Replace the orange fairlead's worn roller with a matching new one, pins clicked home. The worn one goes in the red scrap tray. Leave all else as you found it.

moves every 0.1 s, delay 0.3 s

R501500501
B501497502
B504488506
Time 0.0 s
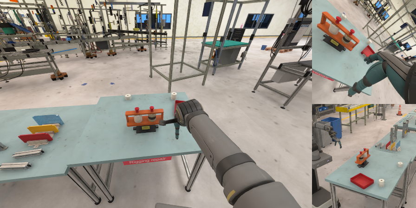C537 R523605339500600500512500599081t513490603i518589604m503590605e537557236

B507475513
B511462519
B515451525
B518443529
B520437532
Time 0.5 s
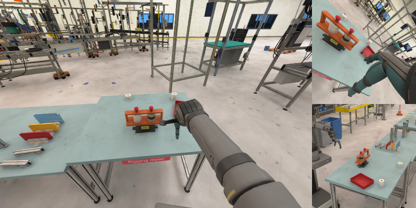C537 R523605339500600500512500599081t513490603i518589604m503590605e536556236

B521434534
B521434534
B520436533
B518441530
B516449526
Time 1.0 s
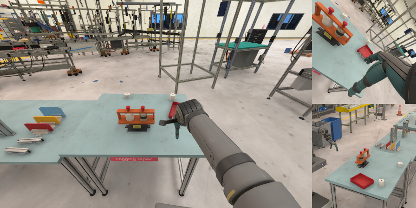C537 R523605339500600500512500599081t513490603i518589604m503590605e534557236

B513459521
B509471515
B505484509
B502493505
B500495507
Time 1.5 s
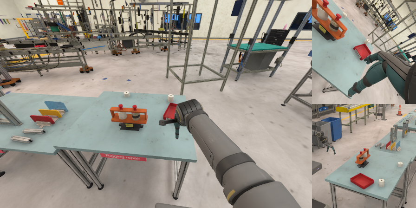C537 R523605339500600500512500599081t513490603i518589604m503590605e535557236

B500491513
B500485521
B500479528
B501474535
B501468542
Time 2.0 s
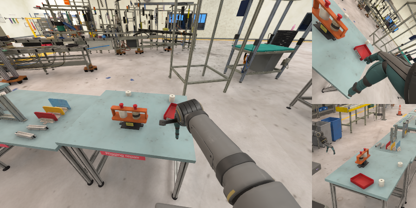C537 R523605339500600500512500599081t513490603i518589604m503590605e537556236

B502464550
B502459556
B503455562
R501500501 B503451567
B503447572
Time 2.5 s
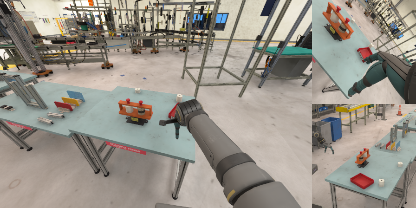C537 R523605339500600500512500599081t513490603i518589604m503590605e535557236

B504444576
B504441580
B505439584
B505437587
B505435589
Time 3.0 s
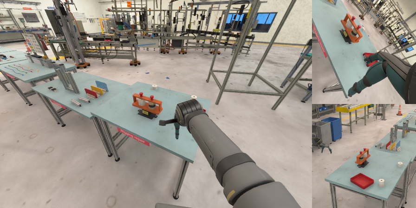C537 R523605339500600500512500599081t513490603i518589604m503590605e537556236

B505434591
B505433592
B506433592
B506433592
B506433591
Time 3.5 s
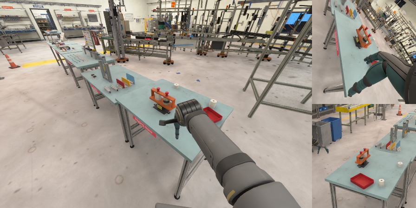C537 R523605339500600500512500599081t513490603i518589604m503590605e534557237

B505434589
B505436587
B505439584
B505441581
B504444577
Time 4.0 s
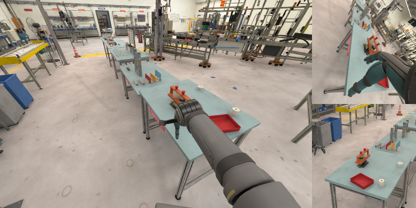C537 R523605339500600500512500599081t513490603i518589604m503590605e534557237

B503447573
B503451568
B503455562
B502459556
B501463550
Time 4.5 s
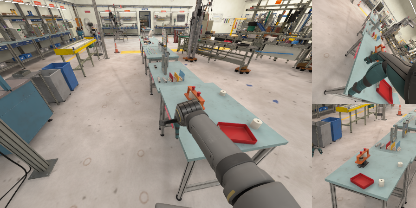C537 R523605339500600500512500599081t513490603i518589604m503590605e537557236

B501468544
B501473537
B501479529
B501484522
B500489515
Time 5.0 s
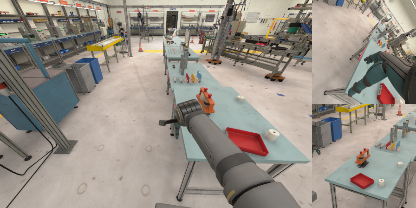C537 R523605339500600500512500599081t513490603i518589604m503590605e535557236

hold
B500496502
B500492499
B500485500
B500477499
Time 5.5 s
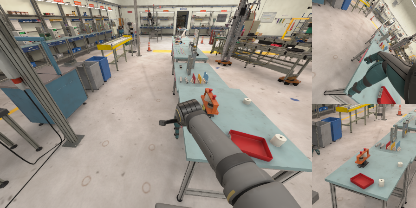C537 R523605339500600500512500599081t513490603i518589604m503590605e537557236

B500470500
B500462499
B500456499
B500450499
B500445500
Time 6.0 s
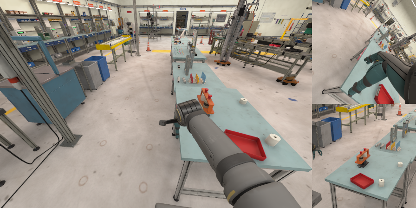C537 R523605339500600500512500599081t513490603i518589604m503590605e536556236

B500439500
B500435499
B500431499
B500427499
B500424499
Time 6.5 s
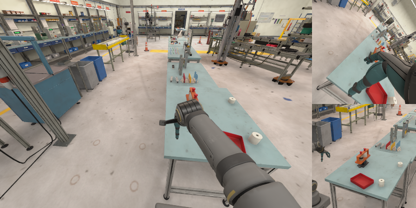C537 R523605339500600500512500599081t513490603i518589604m503590605e534556236

B500423498
B500422499
B500421499
B500421499
B500422499
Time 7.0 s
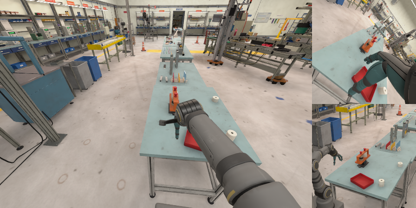C537 R523605339500600500512500599081t513490603i518589604m503590605e533557236

B500423499
B500425499
B500428499
B500432499
B499437499
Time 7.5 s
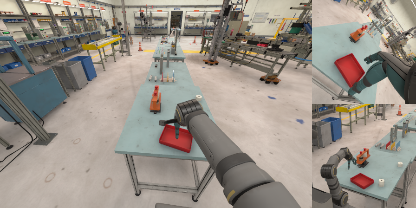C537 R523605339500600500512500599081t513490603i518589604m503590605e533557236

B499442499
B500447499
B501452499
B500459499
B500466500
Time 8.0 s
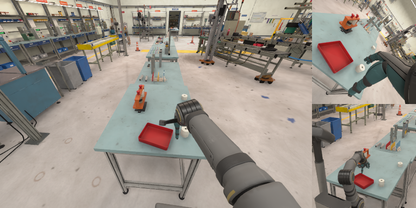C537 R523605339500600500512500599081t513490603i518589604m503590605e534557236

B500473500
B500479500
B500487500
B500494500
B500497503
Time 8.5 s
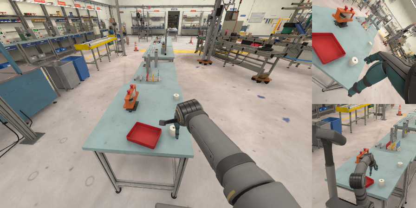C537 R523605339500600500512500599081t513490603i518589604m503590605e536557236

B500494509
B500488517
B500482524
B501476532
B501472539
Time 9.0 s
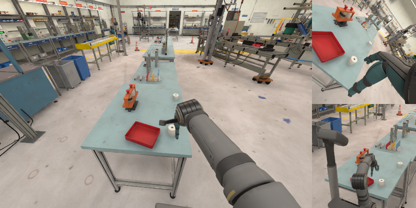C537 R523605339500600500512500599081t513490603i518589604m503590605e537556236

B501467545
B501463551
B502458558
B503454564
B504450569
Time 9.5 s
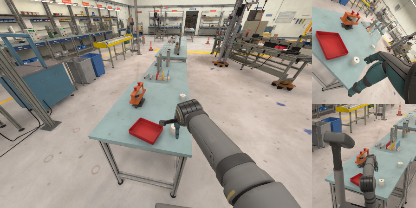C537 R523605339500600500512500599081t513490603i518589604m503590605e536556236

B504447573
B504444577
B504442581
B505439585
B505437588
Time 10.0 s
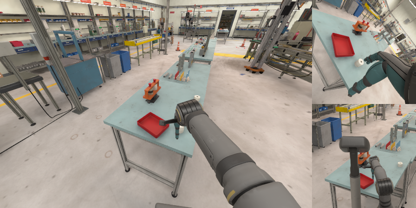C537 R523605339500600500512500599081t513490603i518589604m503590605e534557236

B505435590
B505435591
B506434592
B506434592
B505434592
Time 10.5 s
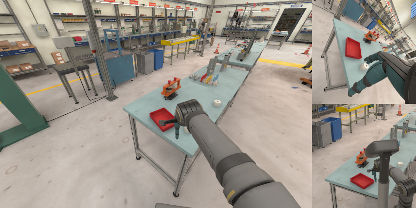C537 R523605339500600500512500599081t513490603i518589604m503590605e534557237

B505435591
B505436589
B505437587
B505439584
B505441581
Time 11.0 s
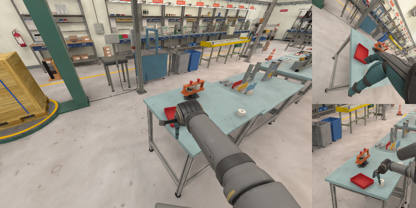C537 R523605339500600500512500599081t513490603i518589604m503590605e534557237

B504444577
B503447573
B503451569
B503455563
B502459557
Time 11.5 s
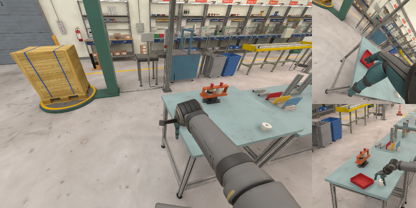C537 R523605339500600500512500599081t513490603i518589604m503590605e534557236

B502463551
B501468545
B501473538
B501478531
B501482524
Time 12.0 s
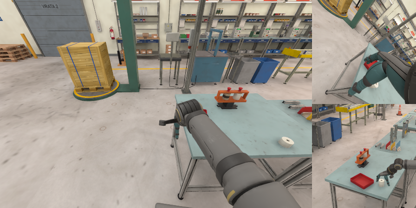C537 R523605339500600500512500599081t513490603i518589604m503590605e535557236

B500488517
B500493509
B500496503
B501490500
B503480500
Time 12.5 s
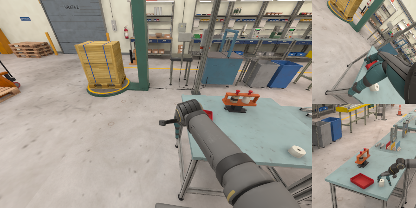C537 R523605339500600500512500599081t513490603i518589604m503590605e536557236

B505467500
B506457501
B507447501
B508440501
B509434501
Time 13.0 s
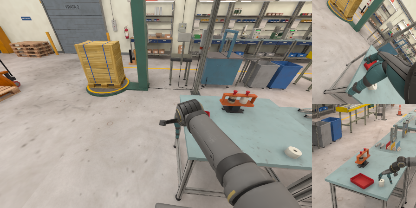C537 R523605339500600500512500599081t513490603i518589604m503590605e536556236

B509430501
B509428501
B509428501
B510430501
B509433501
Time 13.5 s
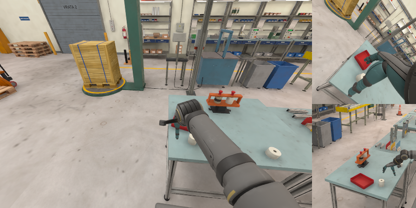C537 R523605339500600500512500599081t513490603i518589604m503590605e534557236

B508439501
B507447501
B506456500
B505466500
B503477500
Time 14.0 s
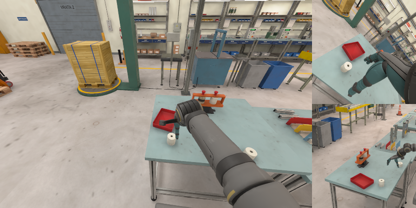C537 R523605339500600500512500599081t513490603i518589604m503590605e534557236

B501489501
hold
hold
hold
hold
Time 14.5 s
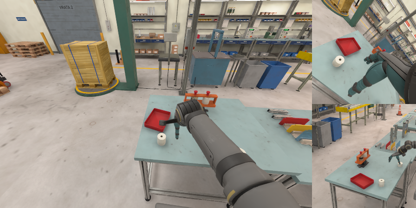C537 R523605339500600500512500599081t513490603i518589604m503590605e536557236

hold
R501496501e500496500
R501489501e500489500
R501479501e500481500
R501471500e500476500
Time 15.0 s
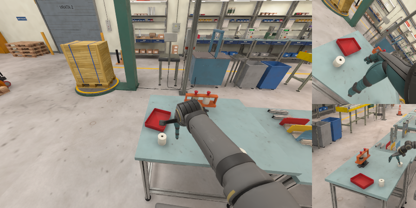C537 R523605339500600500512500599081t513490603i518589604m503590605e537557236

R501468500e500474500
R501471500e500474500
R501475501e500474500
R501481501e500474500
hold
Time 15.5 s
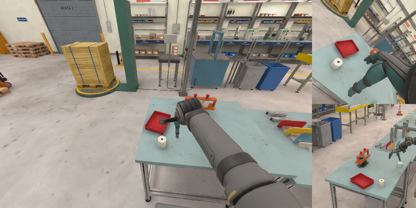C537 R523603339500600500512500599081t513490603i518589604m503590605e537558236

hold
hold
R500499501
hold
hold
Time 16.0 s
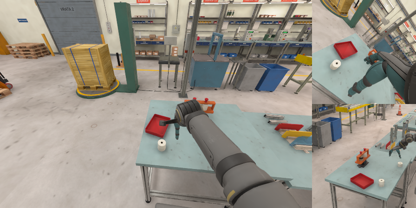C537 R523605339500600500512500599081t513490603i518589604m503590605e537556236

B501500500
B510498500
B525494500
B541490500
B551488500
B553487500
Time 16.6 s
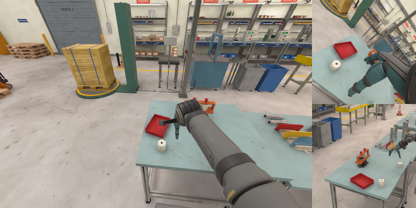C537 R523604340500600501512499599081t513490603i518589604m503590605e537557236

B548488500
B536491500
B520495500
hold
hold
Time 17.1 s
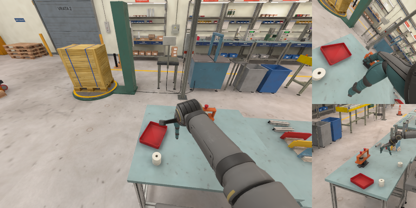C537 R523605339500600500512500599081t513490603i518589604m503590605e536557233

hold
hold
hold
hold
hold
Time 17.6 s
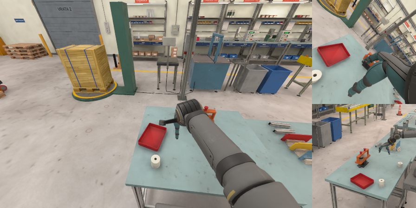C537 R523605339500600500512500599081t513490603i518589604m503590605e537557236

R505501512500503500500t500504501i500497501m500496500
R511503525500506500500i500495501m500495500
R519506542500510501500t500504501m500495500
R525508554500513502500t500506500i500495500m500495500
R529510560501515503500i500495500m500495500
R532511562502517504500t500504501i500498501m500499500
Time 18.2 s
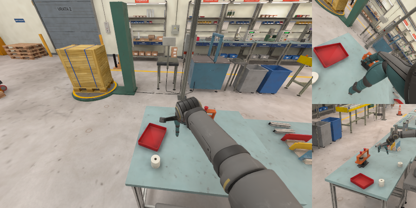C537 R525605344500600500516500599080t513493604i518585605m503586605e537556239

R535512561503518505500t500513501i500491501m500495500
R538513560503519507500t500503500i500498500m500499500
R541514557504519508500t500509500i500495500m500497500
R544515555506519509500t500494499i500504499m500501500
R546516551508519510500
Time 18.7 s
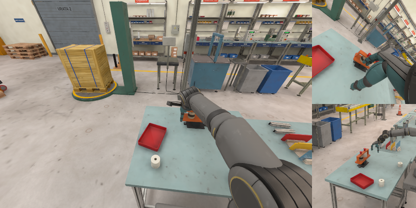C537 R537610369495600502538500592062t513504606i518576606m503580605e541555263

R548517547510519512500m500501500
R549517544511518513500
R549517542513516514500
R548517541514514514500
R547518540515512514500
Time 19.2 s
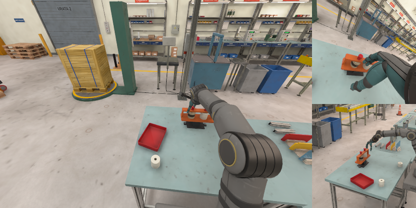C537 R555616391482597514562501578068t513500605i518579605m504580605e548563283

R537521537516509514500
R525524533515507513500
R510525526513504510500
R501522519510503508500
R497515511507501504500
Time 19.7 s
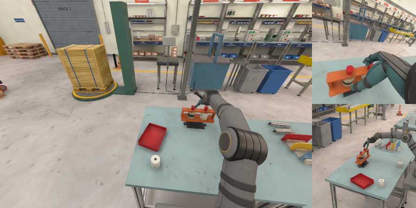C537 R573624409467587537575501566068t513499604i518579605m504580605e557574295

hold
hold
hold
hold
hold
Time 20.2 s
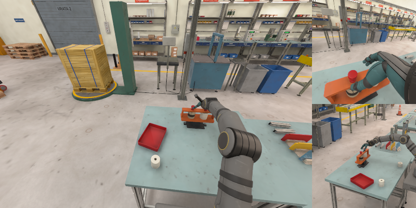C537 R574632416461579548577500563068t513499604i518579605m504580605e560580300

hold
R494507503t500506500i500495500m500494500
R489514506t500511500i500489500m500489500
R487519508t500512500i500488500m500488500
R490516508t500511500i500489500m500488500
R494512506t500511500i500488500m500488500
R496506504t500510500i500488500m500488500
Rt500510500i500487500m500488500
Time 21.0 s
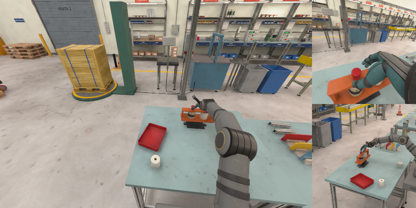C537 R571635418461579548577500563050t513508605i518570605m504570605e558581302

R500501500t500510500i500489500m500489500
Rt500510500i500496500m500494500
Rt500500499i500496499m500500499
Rt501511496i499489496m500497498
Rt502521491i499482493m500493496
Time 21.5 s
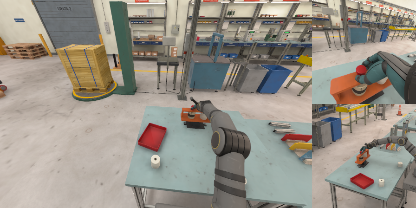C537 R569638419461579548577500563019t513522605i518554606m504553606e557583304

Rt503529488i499479491m500490496
hold
Ri498480491m501490496
R501497499t503527488
R501496499
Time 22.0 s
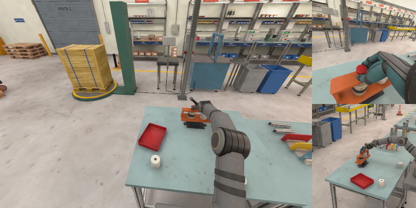C537 R569639419461579548577500563014t513525604i518551605m503551605e557583304

hold
hold
R501489499
R501483499
R501474499
R501469499t506528488i496479491
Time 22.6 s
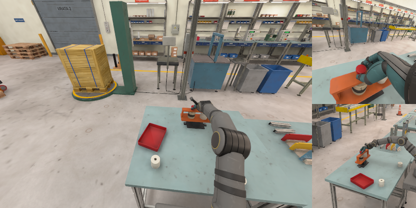C537 R569639419461579547577500563014t513525604i520551605m504551605e557583303

R502463498
R502463498
R501464497
R501470497
R500486498
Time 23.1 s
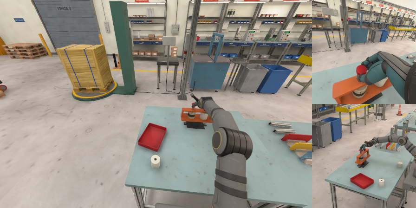C537 R569631419461579547577500563014t511525604i519551606m504551605e557581302

R499499501
hold
R500504500
hold
R501500499500500501500
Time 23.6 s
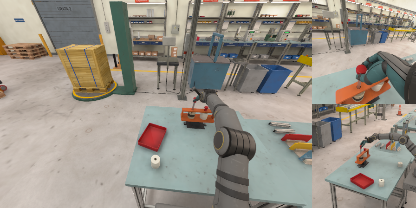C537 R569620419461579548577499563013t513525604i518550605m504550605e556579301

hold
R500495500t504524491i499483493m500493497
R500486500t504520493i499486494m500494498
R500478498t504518494i498487495m500495498
R502475493500499500500t503516495i497488495
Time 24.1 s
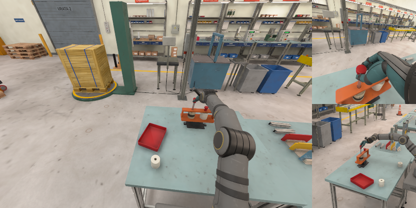C537 R569622419461579548577500563013t513525604i518550605m504550605e557580301

R507479484500497500500t502514496i498489496m499496499
R512486473500495500500t501513496m499497499
R517495461500493500500i499490496
R521505450500492500500t501513497i499491497m500498500
R523512443499492500500t500512497e524475451
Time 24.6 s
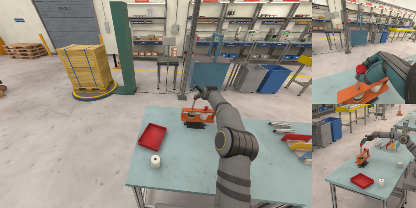C537 R570614417460579547577500564014t515524604i518551605m504550604e557577299

R525516439499492500500
R525516438499491500500
R525517438500491500500
R525517438500491501500
R525518438500491501500
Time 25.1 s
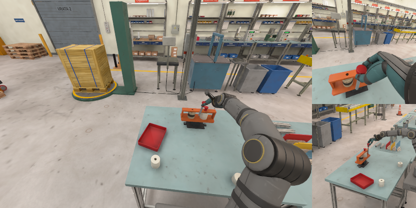C537 R578616397456579543570500572015t515524604i517551605m503550605e565566281

R525518439499491501500t499511497i500491497
R525518439499491500500
R525517439500491500500
R525518439500491500500
R525518439500491501500
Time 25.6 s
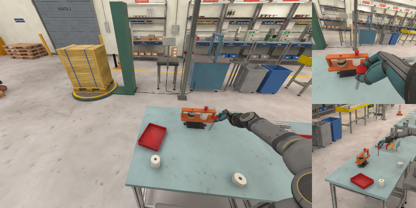C537 R588624370451579537560500580015t514524604i517551605m503550605e575564260

R525519439500491501500
R525520439500491501500
R525521439500491501500
R525521441499492500500
R523521444499492500500e504521467
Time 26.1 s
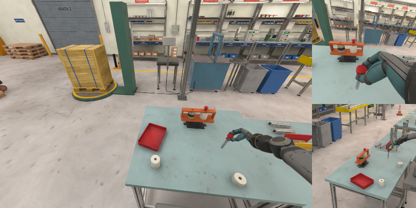C537 R598632344447579531549500587015t513524604i517551605m503550605e581569239

R520518451499493500500e503519473
R516515461500494501500e502516480
R511510474500496500500e500509489
Re500504495
hold
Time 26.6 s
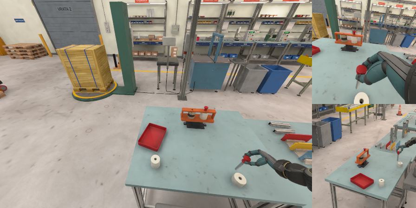C537 R608641319443579524539500592015t513524604i517551605m503550605e583578224

hold
Rt499511497m501498499
hold
hold
hold
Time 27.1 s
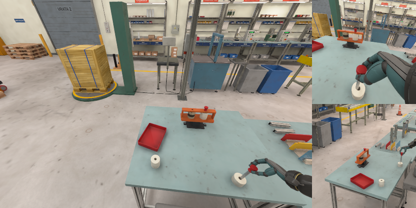C537 R611643312442579522535500594015t513524604i517551605m503550605e583580221

hold
hold
R500501502
hold
hold
hold
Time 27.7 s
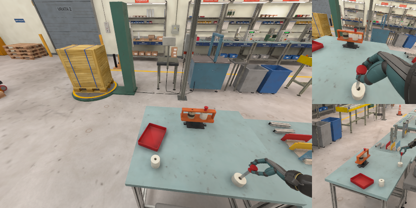C537 R611643312442579522535500594015t512524604i517551605m504551605e583580221

R498503504499500496500
R497506506498500492500
R497510506498500492500
R499513504
R500518502
R500522501
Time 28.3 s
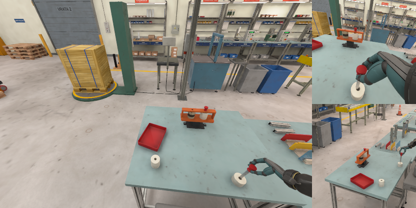C537 R611644313445581521535499594015t512524604i517551605m504551605e583580221

R500525501
R500524501
R500517501
hold
hold
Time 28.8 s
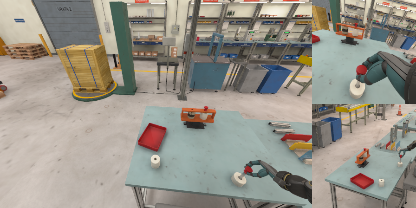C537 R610652314449583521535499594015t512524604i517551605m504551605e585582222

hold
R500501501t501508498i500494498
Rt500503500i500498500m500499500
Rt500499500i500501500m500501500
Rt500499500i500501500m500502500
Rt500499500i500502500m500502500
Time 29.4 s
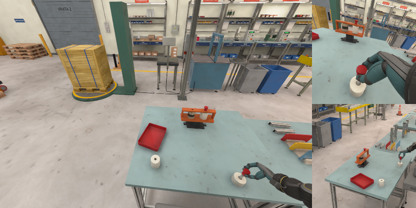C537 R610657314449583521535499594015t512524604i517551605m504551605e587584222

R501498500t500498500i500502500m500503500
R505490498t500495500i500507500m500507500
R510481498t500489500i500512500m500513500
R510474502500503501500t501485500i500516500m500515500
R506473509500506502500t501483500i500518500m500516500
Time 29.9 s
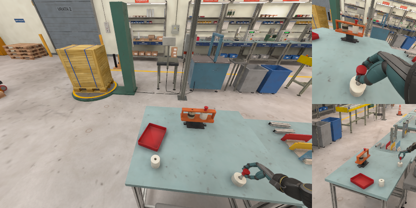C537 R610657314449583521535499594020t512521604i517554606m504553605e587584222

R498476521501511504500t500483500i500518500m500518500
R490481533502515505500t500489500
R481489545503518506500
R475495552504520507500
R471499557505521507500
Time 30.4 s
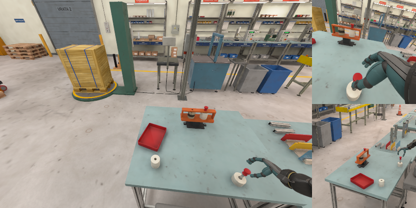C537 R613648316449582524541499591062t513501605i517577606m504575606e584580224

R470499558506521507500
R470500558506522506500
R470500558506522505500
R469501558506522505500
R469501558507522505500
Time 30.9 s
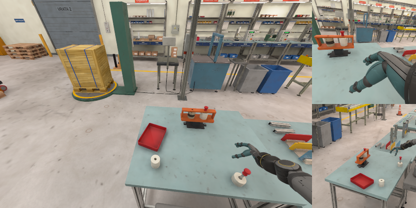C537 R603644338450575543565500576075t513496605i517583606m504582605e585575233

R469502559507522505500
R469502559507522504500
R468503559507522503500
R468503558508522503500
R467505558508522502500e496529569
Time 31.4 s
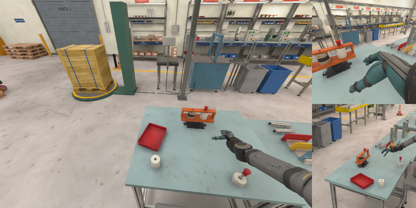C537 R591644363462567564586500551075t513496605i517583606m504582605e587573252

R467506557508521502500e490535570
R468507555507521501500e482537568
R470506551507519501500
R475505542506516500500
R482504531505512500500
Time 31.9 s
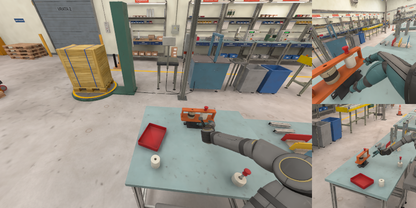C537 R578645388482557580598500522075t513496605i517583606m504582605e586581281

R490503518
hold
R499500502500501500500
hold
hold
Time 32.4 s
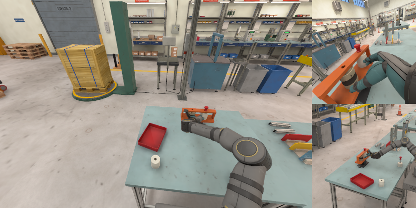C537 R569647405500550587600500500075t513496605i517583606m504582605e576594301

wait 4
R501500499
hold
hold
hold
R501507514t500502500i500499500m500497500
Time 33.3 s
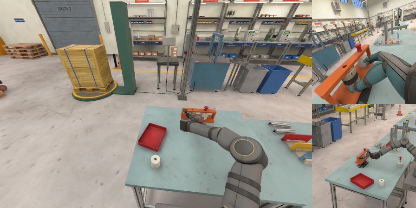C537 R569647406501550586600500499075t513496605i517583606m504582605e575594301

R501515526t500504500i500497500m500495500
R501520533
R500517529t500504500i500497500m500495500
R500511520t500504500i500497500m500495500
R500506512m500495500
R501503506t500503500i500497500m500495500
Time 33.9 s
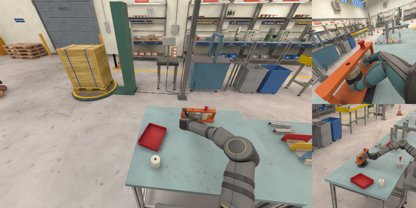C537 R569651412501550586600500499068t513499605i517580606m504578605e572599306

Rt500503500m500495500
Rt500503500i500497500m499495500
Rt500503500m499495500
Rt500503500i500498500m500495500
Rt500499500i500498500m500500499
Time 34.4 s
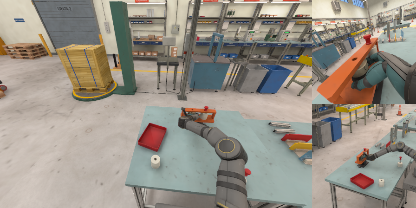C537 R569655418501550586600500499058t513504605i517576606m504571605e569605309

Ri500498500m500501500
Ri500498500
Rt500499500i500497500
hold
Ri501497500
Ri501497500
Rt500499500i500496500
Ri500496500
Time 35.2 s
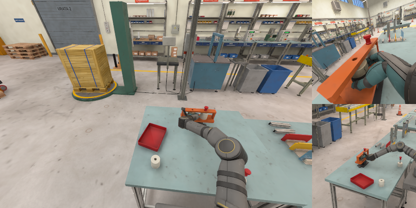C537 R569655418501550586600500499054t513503605i518569606m503569606e569605309

Ri500495500
Rt500501500i500499500m500499500
Rt500508500i500496499m500497499
Rt501515500i500492498m500495499
Rt501517499i499490498m500495499
Ri499489498
Rt501517499i499488498m500494499
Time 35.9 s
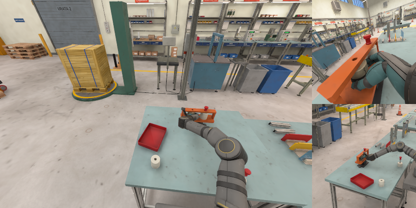C537 R569655418501550586600500499050t513504605i518566606m503567605e569605309

hold
R500500497
R499499489
R498499481
R498499475e514487488
R498499473e514488488
R496499473
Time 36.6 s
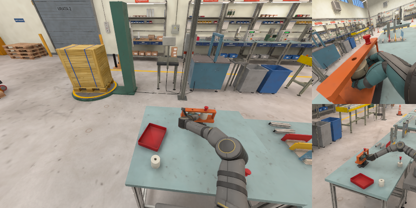C537 R569655417501550587600500499048t513505605i517565605m503566605e569604309

R492499474500501500500
R485499476500502500500
R475500478500504500500
R461502481500504500500
R448504483500504500500
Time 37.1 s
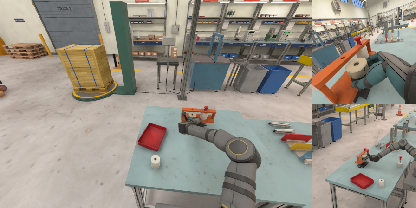C537 R567654406501550587600500499048t513505605i517565605m503566605e574598304

R439505484500503500500e472509518
R435506485500503500500e468513519
R434506485500503500500e464515519
R434506485500503500500e459516518
R434506485500503500500t500517499i500488498m501495499
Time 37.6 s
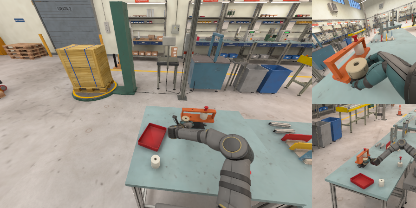C537 R550655398506550587600500493048t513505605i517565605m503566605e568597307

R434506485
R434506485500502501500
R435506485500503500500
R436508485500504500500
R441511486500504500500
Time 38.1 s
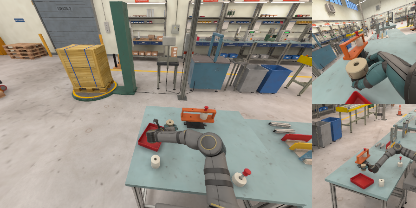C537 R525658392509550586599500489048t512505605i517565605m503566605e551604315

R452515489500504500500
R466520492500504500500
R482525496
R492528498
R499527499
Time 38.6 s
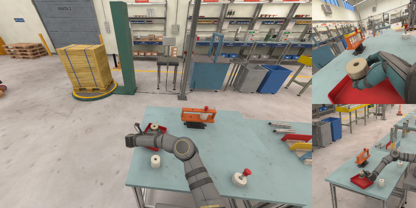C537 R495662385514550585599500484048t512505605i518565605m504566605e527613315

R500521499
R501512500t502517499m500495499
hold
hold
hold
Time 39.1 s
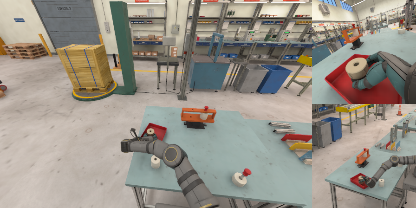C537 R490673384517550585598499481048t512505605i518565605m504566605e519622313

R501500500t500510499i500493499m500497499
Rt500502500i500499500m500499500
Rt500499500i500501500m500501500
R501499498t500499500i500502500m500502500
R499494491t500499500i500502500m500503500
R498488482t500498500i500503500m500503500
R496480471500499501500t500493500i500510500m500510500e508476503
R496476463t500491500i500515500m500514500e507464500
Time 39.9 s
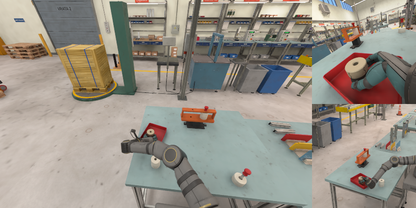C537 R490675384516550585598499482052t513503604i518567605m503567605e519622313

R500474456500498500500t500494500e507455497
R506476450500498500500t500499500e504449492
R512480445500498500500t500502500e504447488
R516483441500498500500e500446482
R518484439e496448477
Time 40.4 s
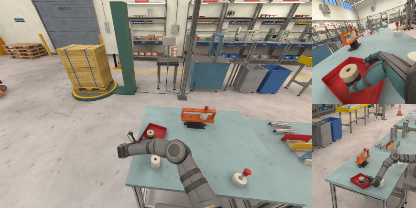C537 R489668372514550586599500483075t513494605i518581606m503580605e522611314

R519486438e492450471
R517492438499500500500e486457468
R514500438499499500500e481467468
R508511442e478485478
R503520449499499500500
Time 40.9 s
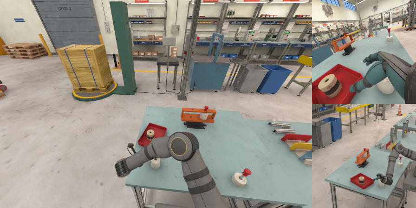C537 R494660348511549586599500487074t513496605i518583605m503582605e522589306

R499524462499499500500e476511495
R498522474e477511495
R498514486500499500500e483506494
R499507494
hold
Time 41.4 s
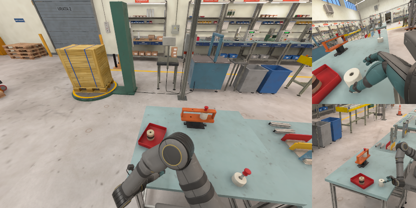C537 R497664324509550586599500489075t513496605i518583605m503582605e514583298

hold
hold
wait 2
R504507517t500505500i500495500m500494500
R506515532
R507520540i500495500m500494500
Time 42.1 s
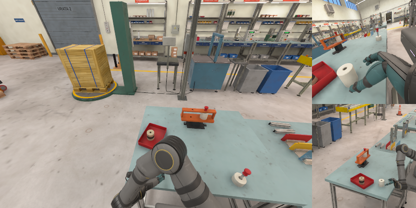C537 R496668321508550586600500490075t513496605i518583605m503582605e509584296

R506517535t499504500i500496500m500495501
R504512524t499505500i500495500m500495500
R503507515i500495500m500495500
R502504507t500504500i500495500m500495500
Rt500504500i500495500m500495500
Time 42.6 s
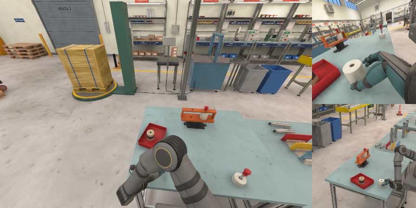C537 R498674332509550586599500490063t513501605i518577605m503575605e510588300

Rt500504500i500495500m500495500
Rt500499500i500495500m500501500
Rt500504500i500498500m500499500
Rt501513499i500494499m500496499
Rt501522498i499489499m500493499
Rt501522498i499488499
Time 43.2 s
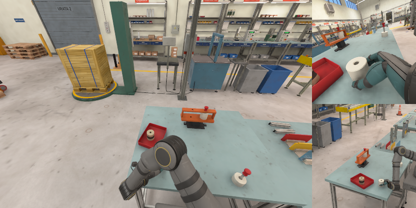C537 R498676335508550586600500490051t513505605i518569605m504569605e510590301

Rt501522497i499486498m500491498
Ri500485498
hold
R501498501
R504490502
R508482505500499500500
R520475512500498500500
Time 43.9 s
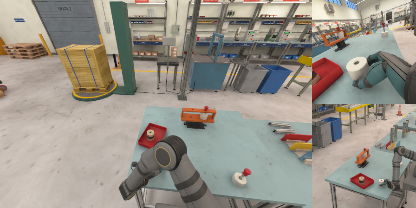C537 R498676335508550586600500490048t513508605i518568605m503568605e510590301

R532474521500497500500
R543477532
R548482540500498500500
R550486545
R551488547
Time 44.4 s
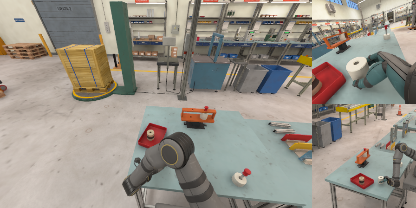C537 R504669339507550587600500492048t512508605i518568605m503568605e516582299

R551488547500499500500
R551488547
R550488548500498500500
R549488549
R549489549500498500500
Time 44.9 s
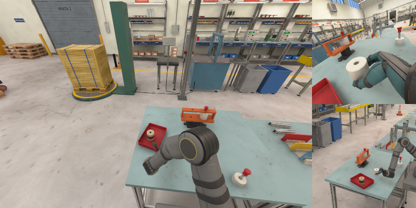C537 R524663357505550587600500494048t512508605i518568605m503568605e530574297

R548489550
R548490550e522508508
R547490551501499500500
R545491549501498500500
R542491546
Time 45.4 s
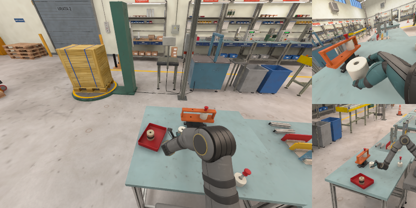C537 R545658378503550586600500496048t512508605i518568605m503568605e539573298

R535493538
R526494529500499500500
R515496517
hold
hold
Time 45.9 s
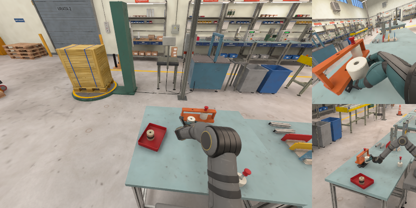C537 R564654398502550587600500498048t512508605i518568605m503568605e547579302

hold
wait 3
R502502508501500500500
R503504517502500501500t503521497i499486498m500491499
R504505524502500501500
R504502525
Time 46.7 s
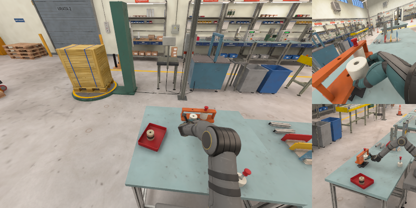C537 R567653403501550587600500499048t512508605i518568605m503568605e548580303

R503500524
R503500523
R502500523
R502500520
R502500513t500522497
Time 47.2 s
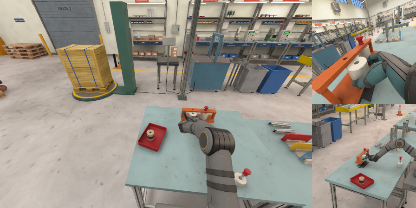C537 R569655412501548588600501499048t514508605i518568605m503568605e549587308

hold
hold
hold
R501501500t500516498i500489499m500494499
Rt500506500i500496500m500498500
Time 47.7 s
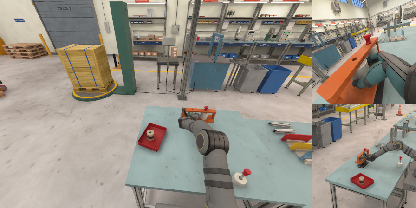C537 R569655419501548588600501499048t513508605i518568605m503568605e548593311

Rt500499500i500501500m500501500
R500500499t500499500i500502500
R500496492t500499500i500502500m500502500
R500490484t500498500i500502500m500503500
R501485474500499500500t500495500i500506500m500507500
R504483468500498500500t500493500i500509500m500509500
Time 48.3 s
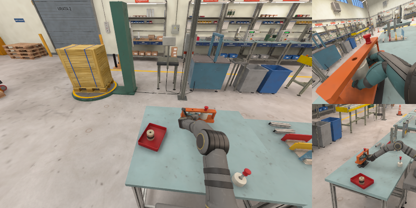C537 R569655419501548588600501499052t513506605i518570605m503569606e549593311

R510484459498493500500t500495500
R518487450495488500500
R524489442493484499500
R527491437492482499500
R528494436492481499500
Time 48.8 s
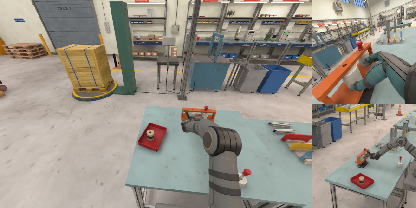C537 R570650408498548588600501502067t513499605i518579606m503578606e550581304

R530496436493481498500
R531498437493481498500
R531498438493481497500
R531498439493481497500
R532498439493481497500
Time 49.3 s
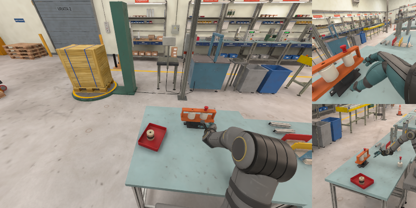C537 R582646379476558578596500529069t513499605i518580606m503579606e556565284

R532499438493481496500
R532499438493481496500
R531499438493481496500
R532499439494481496500
R532499439494480496500
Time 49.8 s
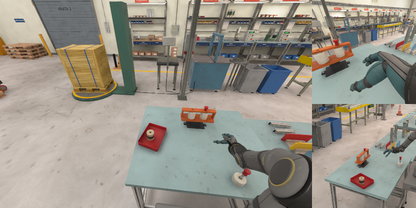C537 R594646352460567563584499554069t513499605i518580606m503579606e562559265

R532500439495480495500
R532503442495481495500e520507486
R532505447496483495500e524509486
R528507457496486496500
R521506469497489496500
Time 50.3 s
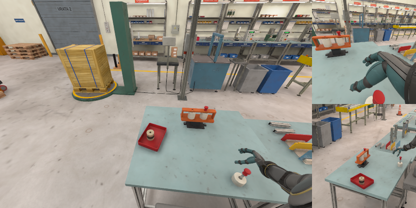C537 R607646325450574544566500576069t513499605i518580606m503579606e564559257

R512504483498493498500
hold
hold
R500500501
hold
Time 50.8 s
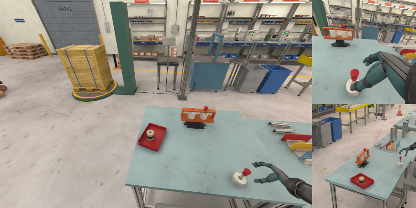C537 R616648309447579532551500586069t513499605i518580606m503579606e573562253

hold
hold
hold
hold
R500500502
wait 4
R495509506t500505500i500495500m500495500
R491518510t500510500i500490500m500489500
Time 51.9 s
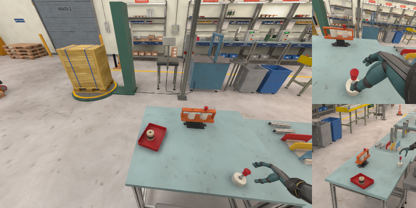C537 R616648310447579531551500586069t513499605i518580606m503579606e573563253

R488523512t500511500i500489500m500488500
R489520511t500511500i500489500m500488500
R492514507t500510500i500489500m500488500
R495509505t500510500i500488500m500487500
Rt500510500i500487500m500487500
Rt500510500i500487500
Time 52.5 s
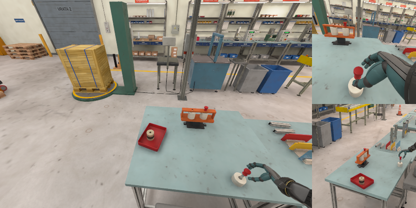C537 R613655313447579531551500586046t513510605i518568606m503567606e576564254

Rt500511499i500493499m500493499
Rt500502499i500497499m500498499
Rt501505498i499495498m500498499
Rt501510497i499492497m500497498
Rt501512497i499492497
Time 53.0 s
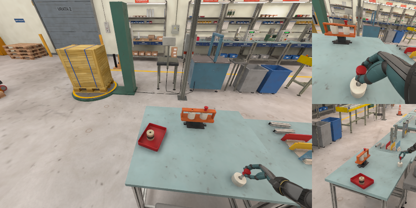C537 R612657314447579531551500586017t513522605i518552606m503551606e577565254

R500498501t501513496i500491497m501496498
R500490501t502520493i500488495m501494497
R499481500t502520493i499487495
R499473500t502521493i499486495m500492497
R499470501
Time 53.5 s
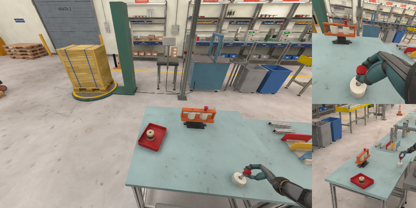C537 R612657314447579531551500586015t513523604i518551605m503550605e577565254

R497473505500501500500
R494478512500503500500
R485485525500508499500
R476488538501512499500
R468490550501516498500
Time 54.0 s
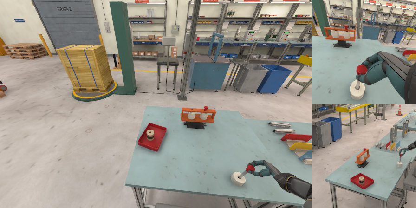C537 R612647314447579532551500586014t513524604i518550605m503550605e569561255

R464490556501518498500
R462491559500519498500
R462491559500519498500
R463490560500518498500
R466490558500517498500
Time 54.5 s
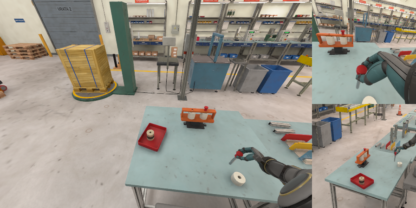C537 R602641330455580541566498575014t513524604i518550605m503550605e557557257

R473492547500512499500
R481495534500508500500
R489496524500505500500
R491496520500504500500
R491497519500504500500
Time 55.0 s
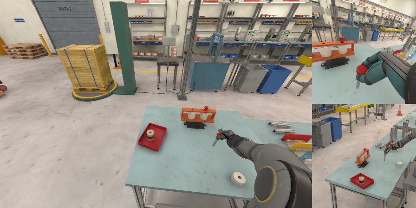C537 R587638355469581550582496556014t513524604i518550605m503550605e550556261

R491497520500504500500
R490497523501504499500
R489496528500504499500
R488494532501504499500
R488493535500504499500
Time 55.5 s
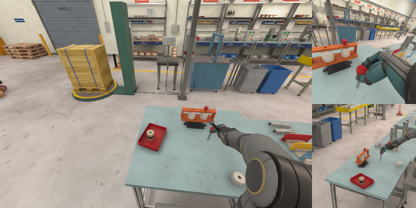C537 R583636364472581552586497551014t513524604i518550605m503550605e549556266

R486492541500504499500e475513531
R484491552500503499500e474519538
R482491561e476525543
R482491564501501500500e483529544
R485492556e490527538
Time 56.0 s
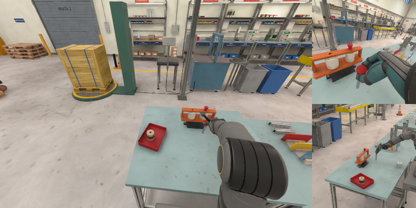C537 R578634378476581553589496546014t513524604i518550605m503550605e540559277

R489494544e496523530
R494496528
R498498514
hold
hold
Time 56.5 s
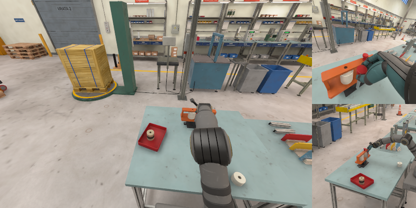C537 R571631402477581554589496545014t513524604i518550605m503550605e533570293

hold
hold
R500500500
hold
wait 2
Rt503521493
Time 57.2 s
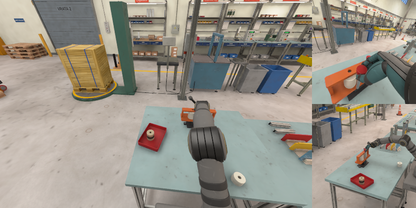C537 R570630406477581554589496544014t513524604i518550605m503550605e533572296

hold
R502499499
hold
R502499499
hold
hold
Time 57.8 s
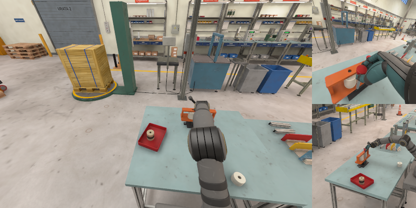C537 R570630406477581554589496544014t513524604i518550605m503550605e533572296

R502500506497500500500
R502500511495500501500
R502500513
R501499511
R500499507
R500499506
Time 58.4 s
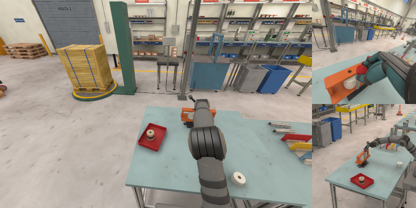C537 R570630408477583551590498545014t513524604i518550605m503550605e534574297

R501499505
R501499504
hold
hold
hold
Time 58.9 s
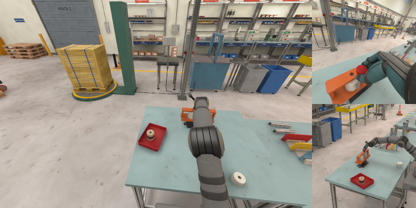C537 R571630411476583551590498545014t513524604i518550605m503550605e535577300

R500490499
R500481499t502517495i498489496m500494498
R500472498t502516495i499490496m500495498
R501469498t502514496i499491497
R501468499t502513496
R501470502i499492497
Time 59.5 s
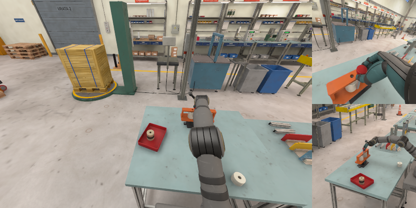C537 R570627411476583551590498545014t513524604i518550605m503550605e535576300

R500478510t501512497m501496499
R499486518
R499495524t500512497i500492498
R498499524t500512497i500493498
R499500516
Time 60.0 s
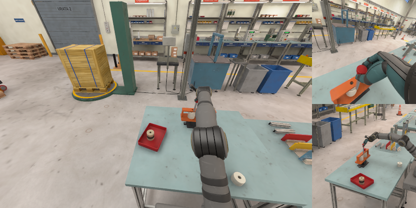C537 R570615412477583551590498545014t514523604i517550605m503550605e537575299

hold
hold
hold
R501500500
hold
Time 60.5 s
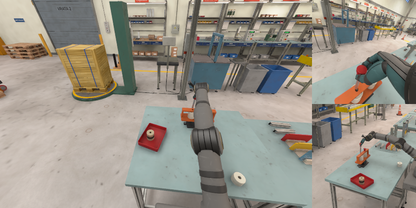C537 R569614420476583550590498545015t514523604i517550605m504550605e540584306

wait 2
R500502499499500498500
R500504499498500496500
R500507500
R500508500
R500509500
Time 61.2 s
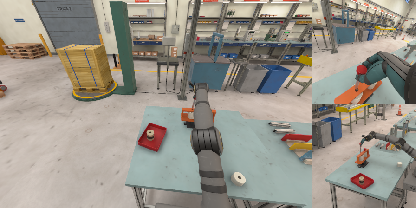C537 R570615420477584550589498545015t514523604i517550605m504550605e540584306

R500509499
hold
hold
R501500500t499511497
hold
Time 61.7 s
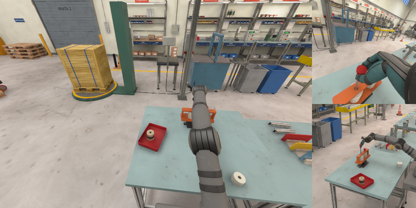C537 R569619420479585549589496545015t514523604i517550605m504550605e538584306

hold
R501510500498500499500t500514496i500491497m500495498
R501520500495501498500t502524491i499485494m500492496
R500530501493501496500t503528488i499482492m500490495
R500532501492501496500t503529488i499481492m500489495
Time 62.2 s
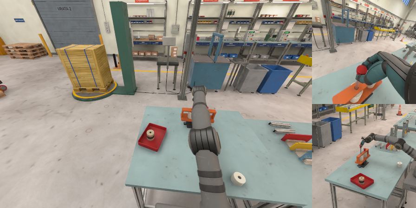C537 R569619420479585549589496545015t513523604i517550605m504550605e538584306

R500532501492500496500
R501533500492500496500t501525490i500483493m501490496
R501535500t501528488i497483492m501490495
R501537501t499528488
R501534501m500489495
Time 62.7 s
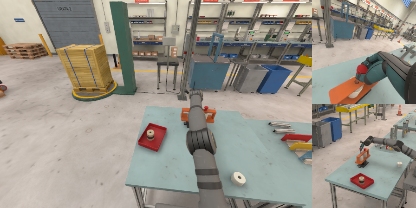C537 R569630420484590541590495544012t515525604i520549605m503549605e538590310

R501530501498500500500i500481492
R501523500
Rt501528488m501490495
hold
R500516501
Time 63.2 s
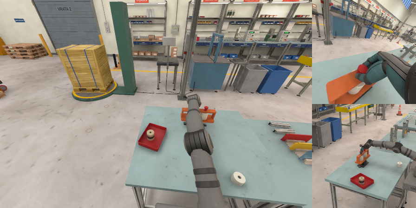C537 R570640420486591538589494545012t516525604i519549605m503549605e537594312

hold
R500515501t498522492i495486494m500492497
R500509501t499508498i498496498m500497499
R500503501t500499500i501500500m500501500
R500502501t500499500i502500500m500501500
Rt500498500i501501500m500502500
R500501501t500498500i501502500m500503501
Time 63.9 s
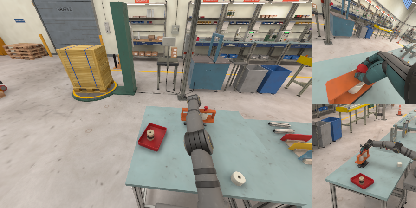C537 R570640420486592538589495545013t518524604i520550605m504549604e537594313

R501499500t499495500i501507500m500509501
R502489496t497489500i499514500m500516501
R504475490t496485501i498518500m499523501
R507458483t496484500i498518500m499521500
R508448479t497490500i497512500m499512500
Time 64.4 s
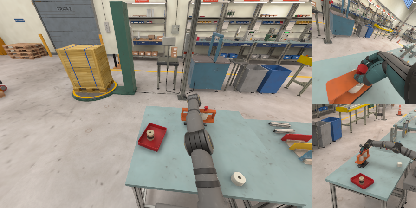C537 R570640420486592537589496545022t518520604i522554605m504554604e537594312

R508451480t498495500m500504500
R506461484m500500501
R504478491i499501500
R502490496
hold
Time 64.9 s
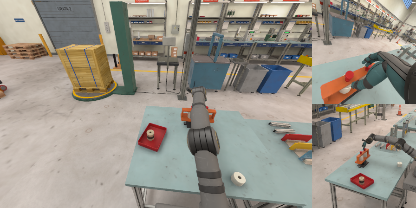C537 R572622413486592537589496545060t513503604i519575605m504576605e537584306

R501499500
hold
hold
hold
hold
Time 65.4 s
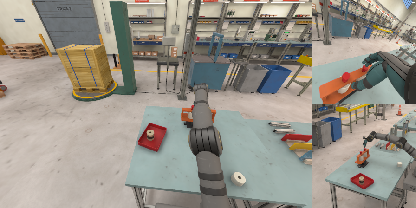C537 R573618411486592537589496545061t513503604i518575605m504576606e537581304

hold
hold
hold
hold
hold
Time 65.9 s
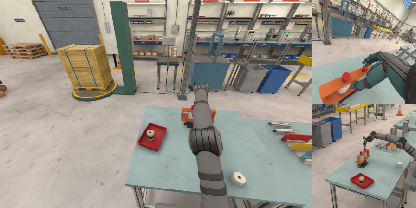C537 R573618411486592537589496545061t513503604i518575605m504576606e537581304

done
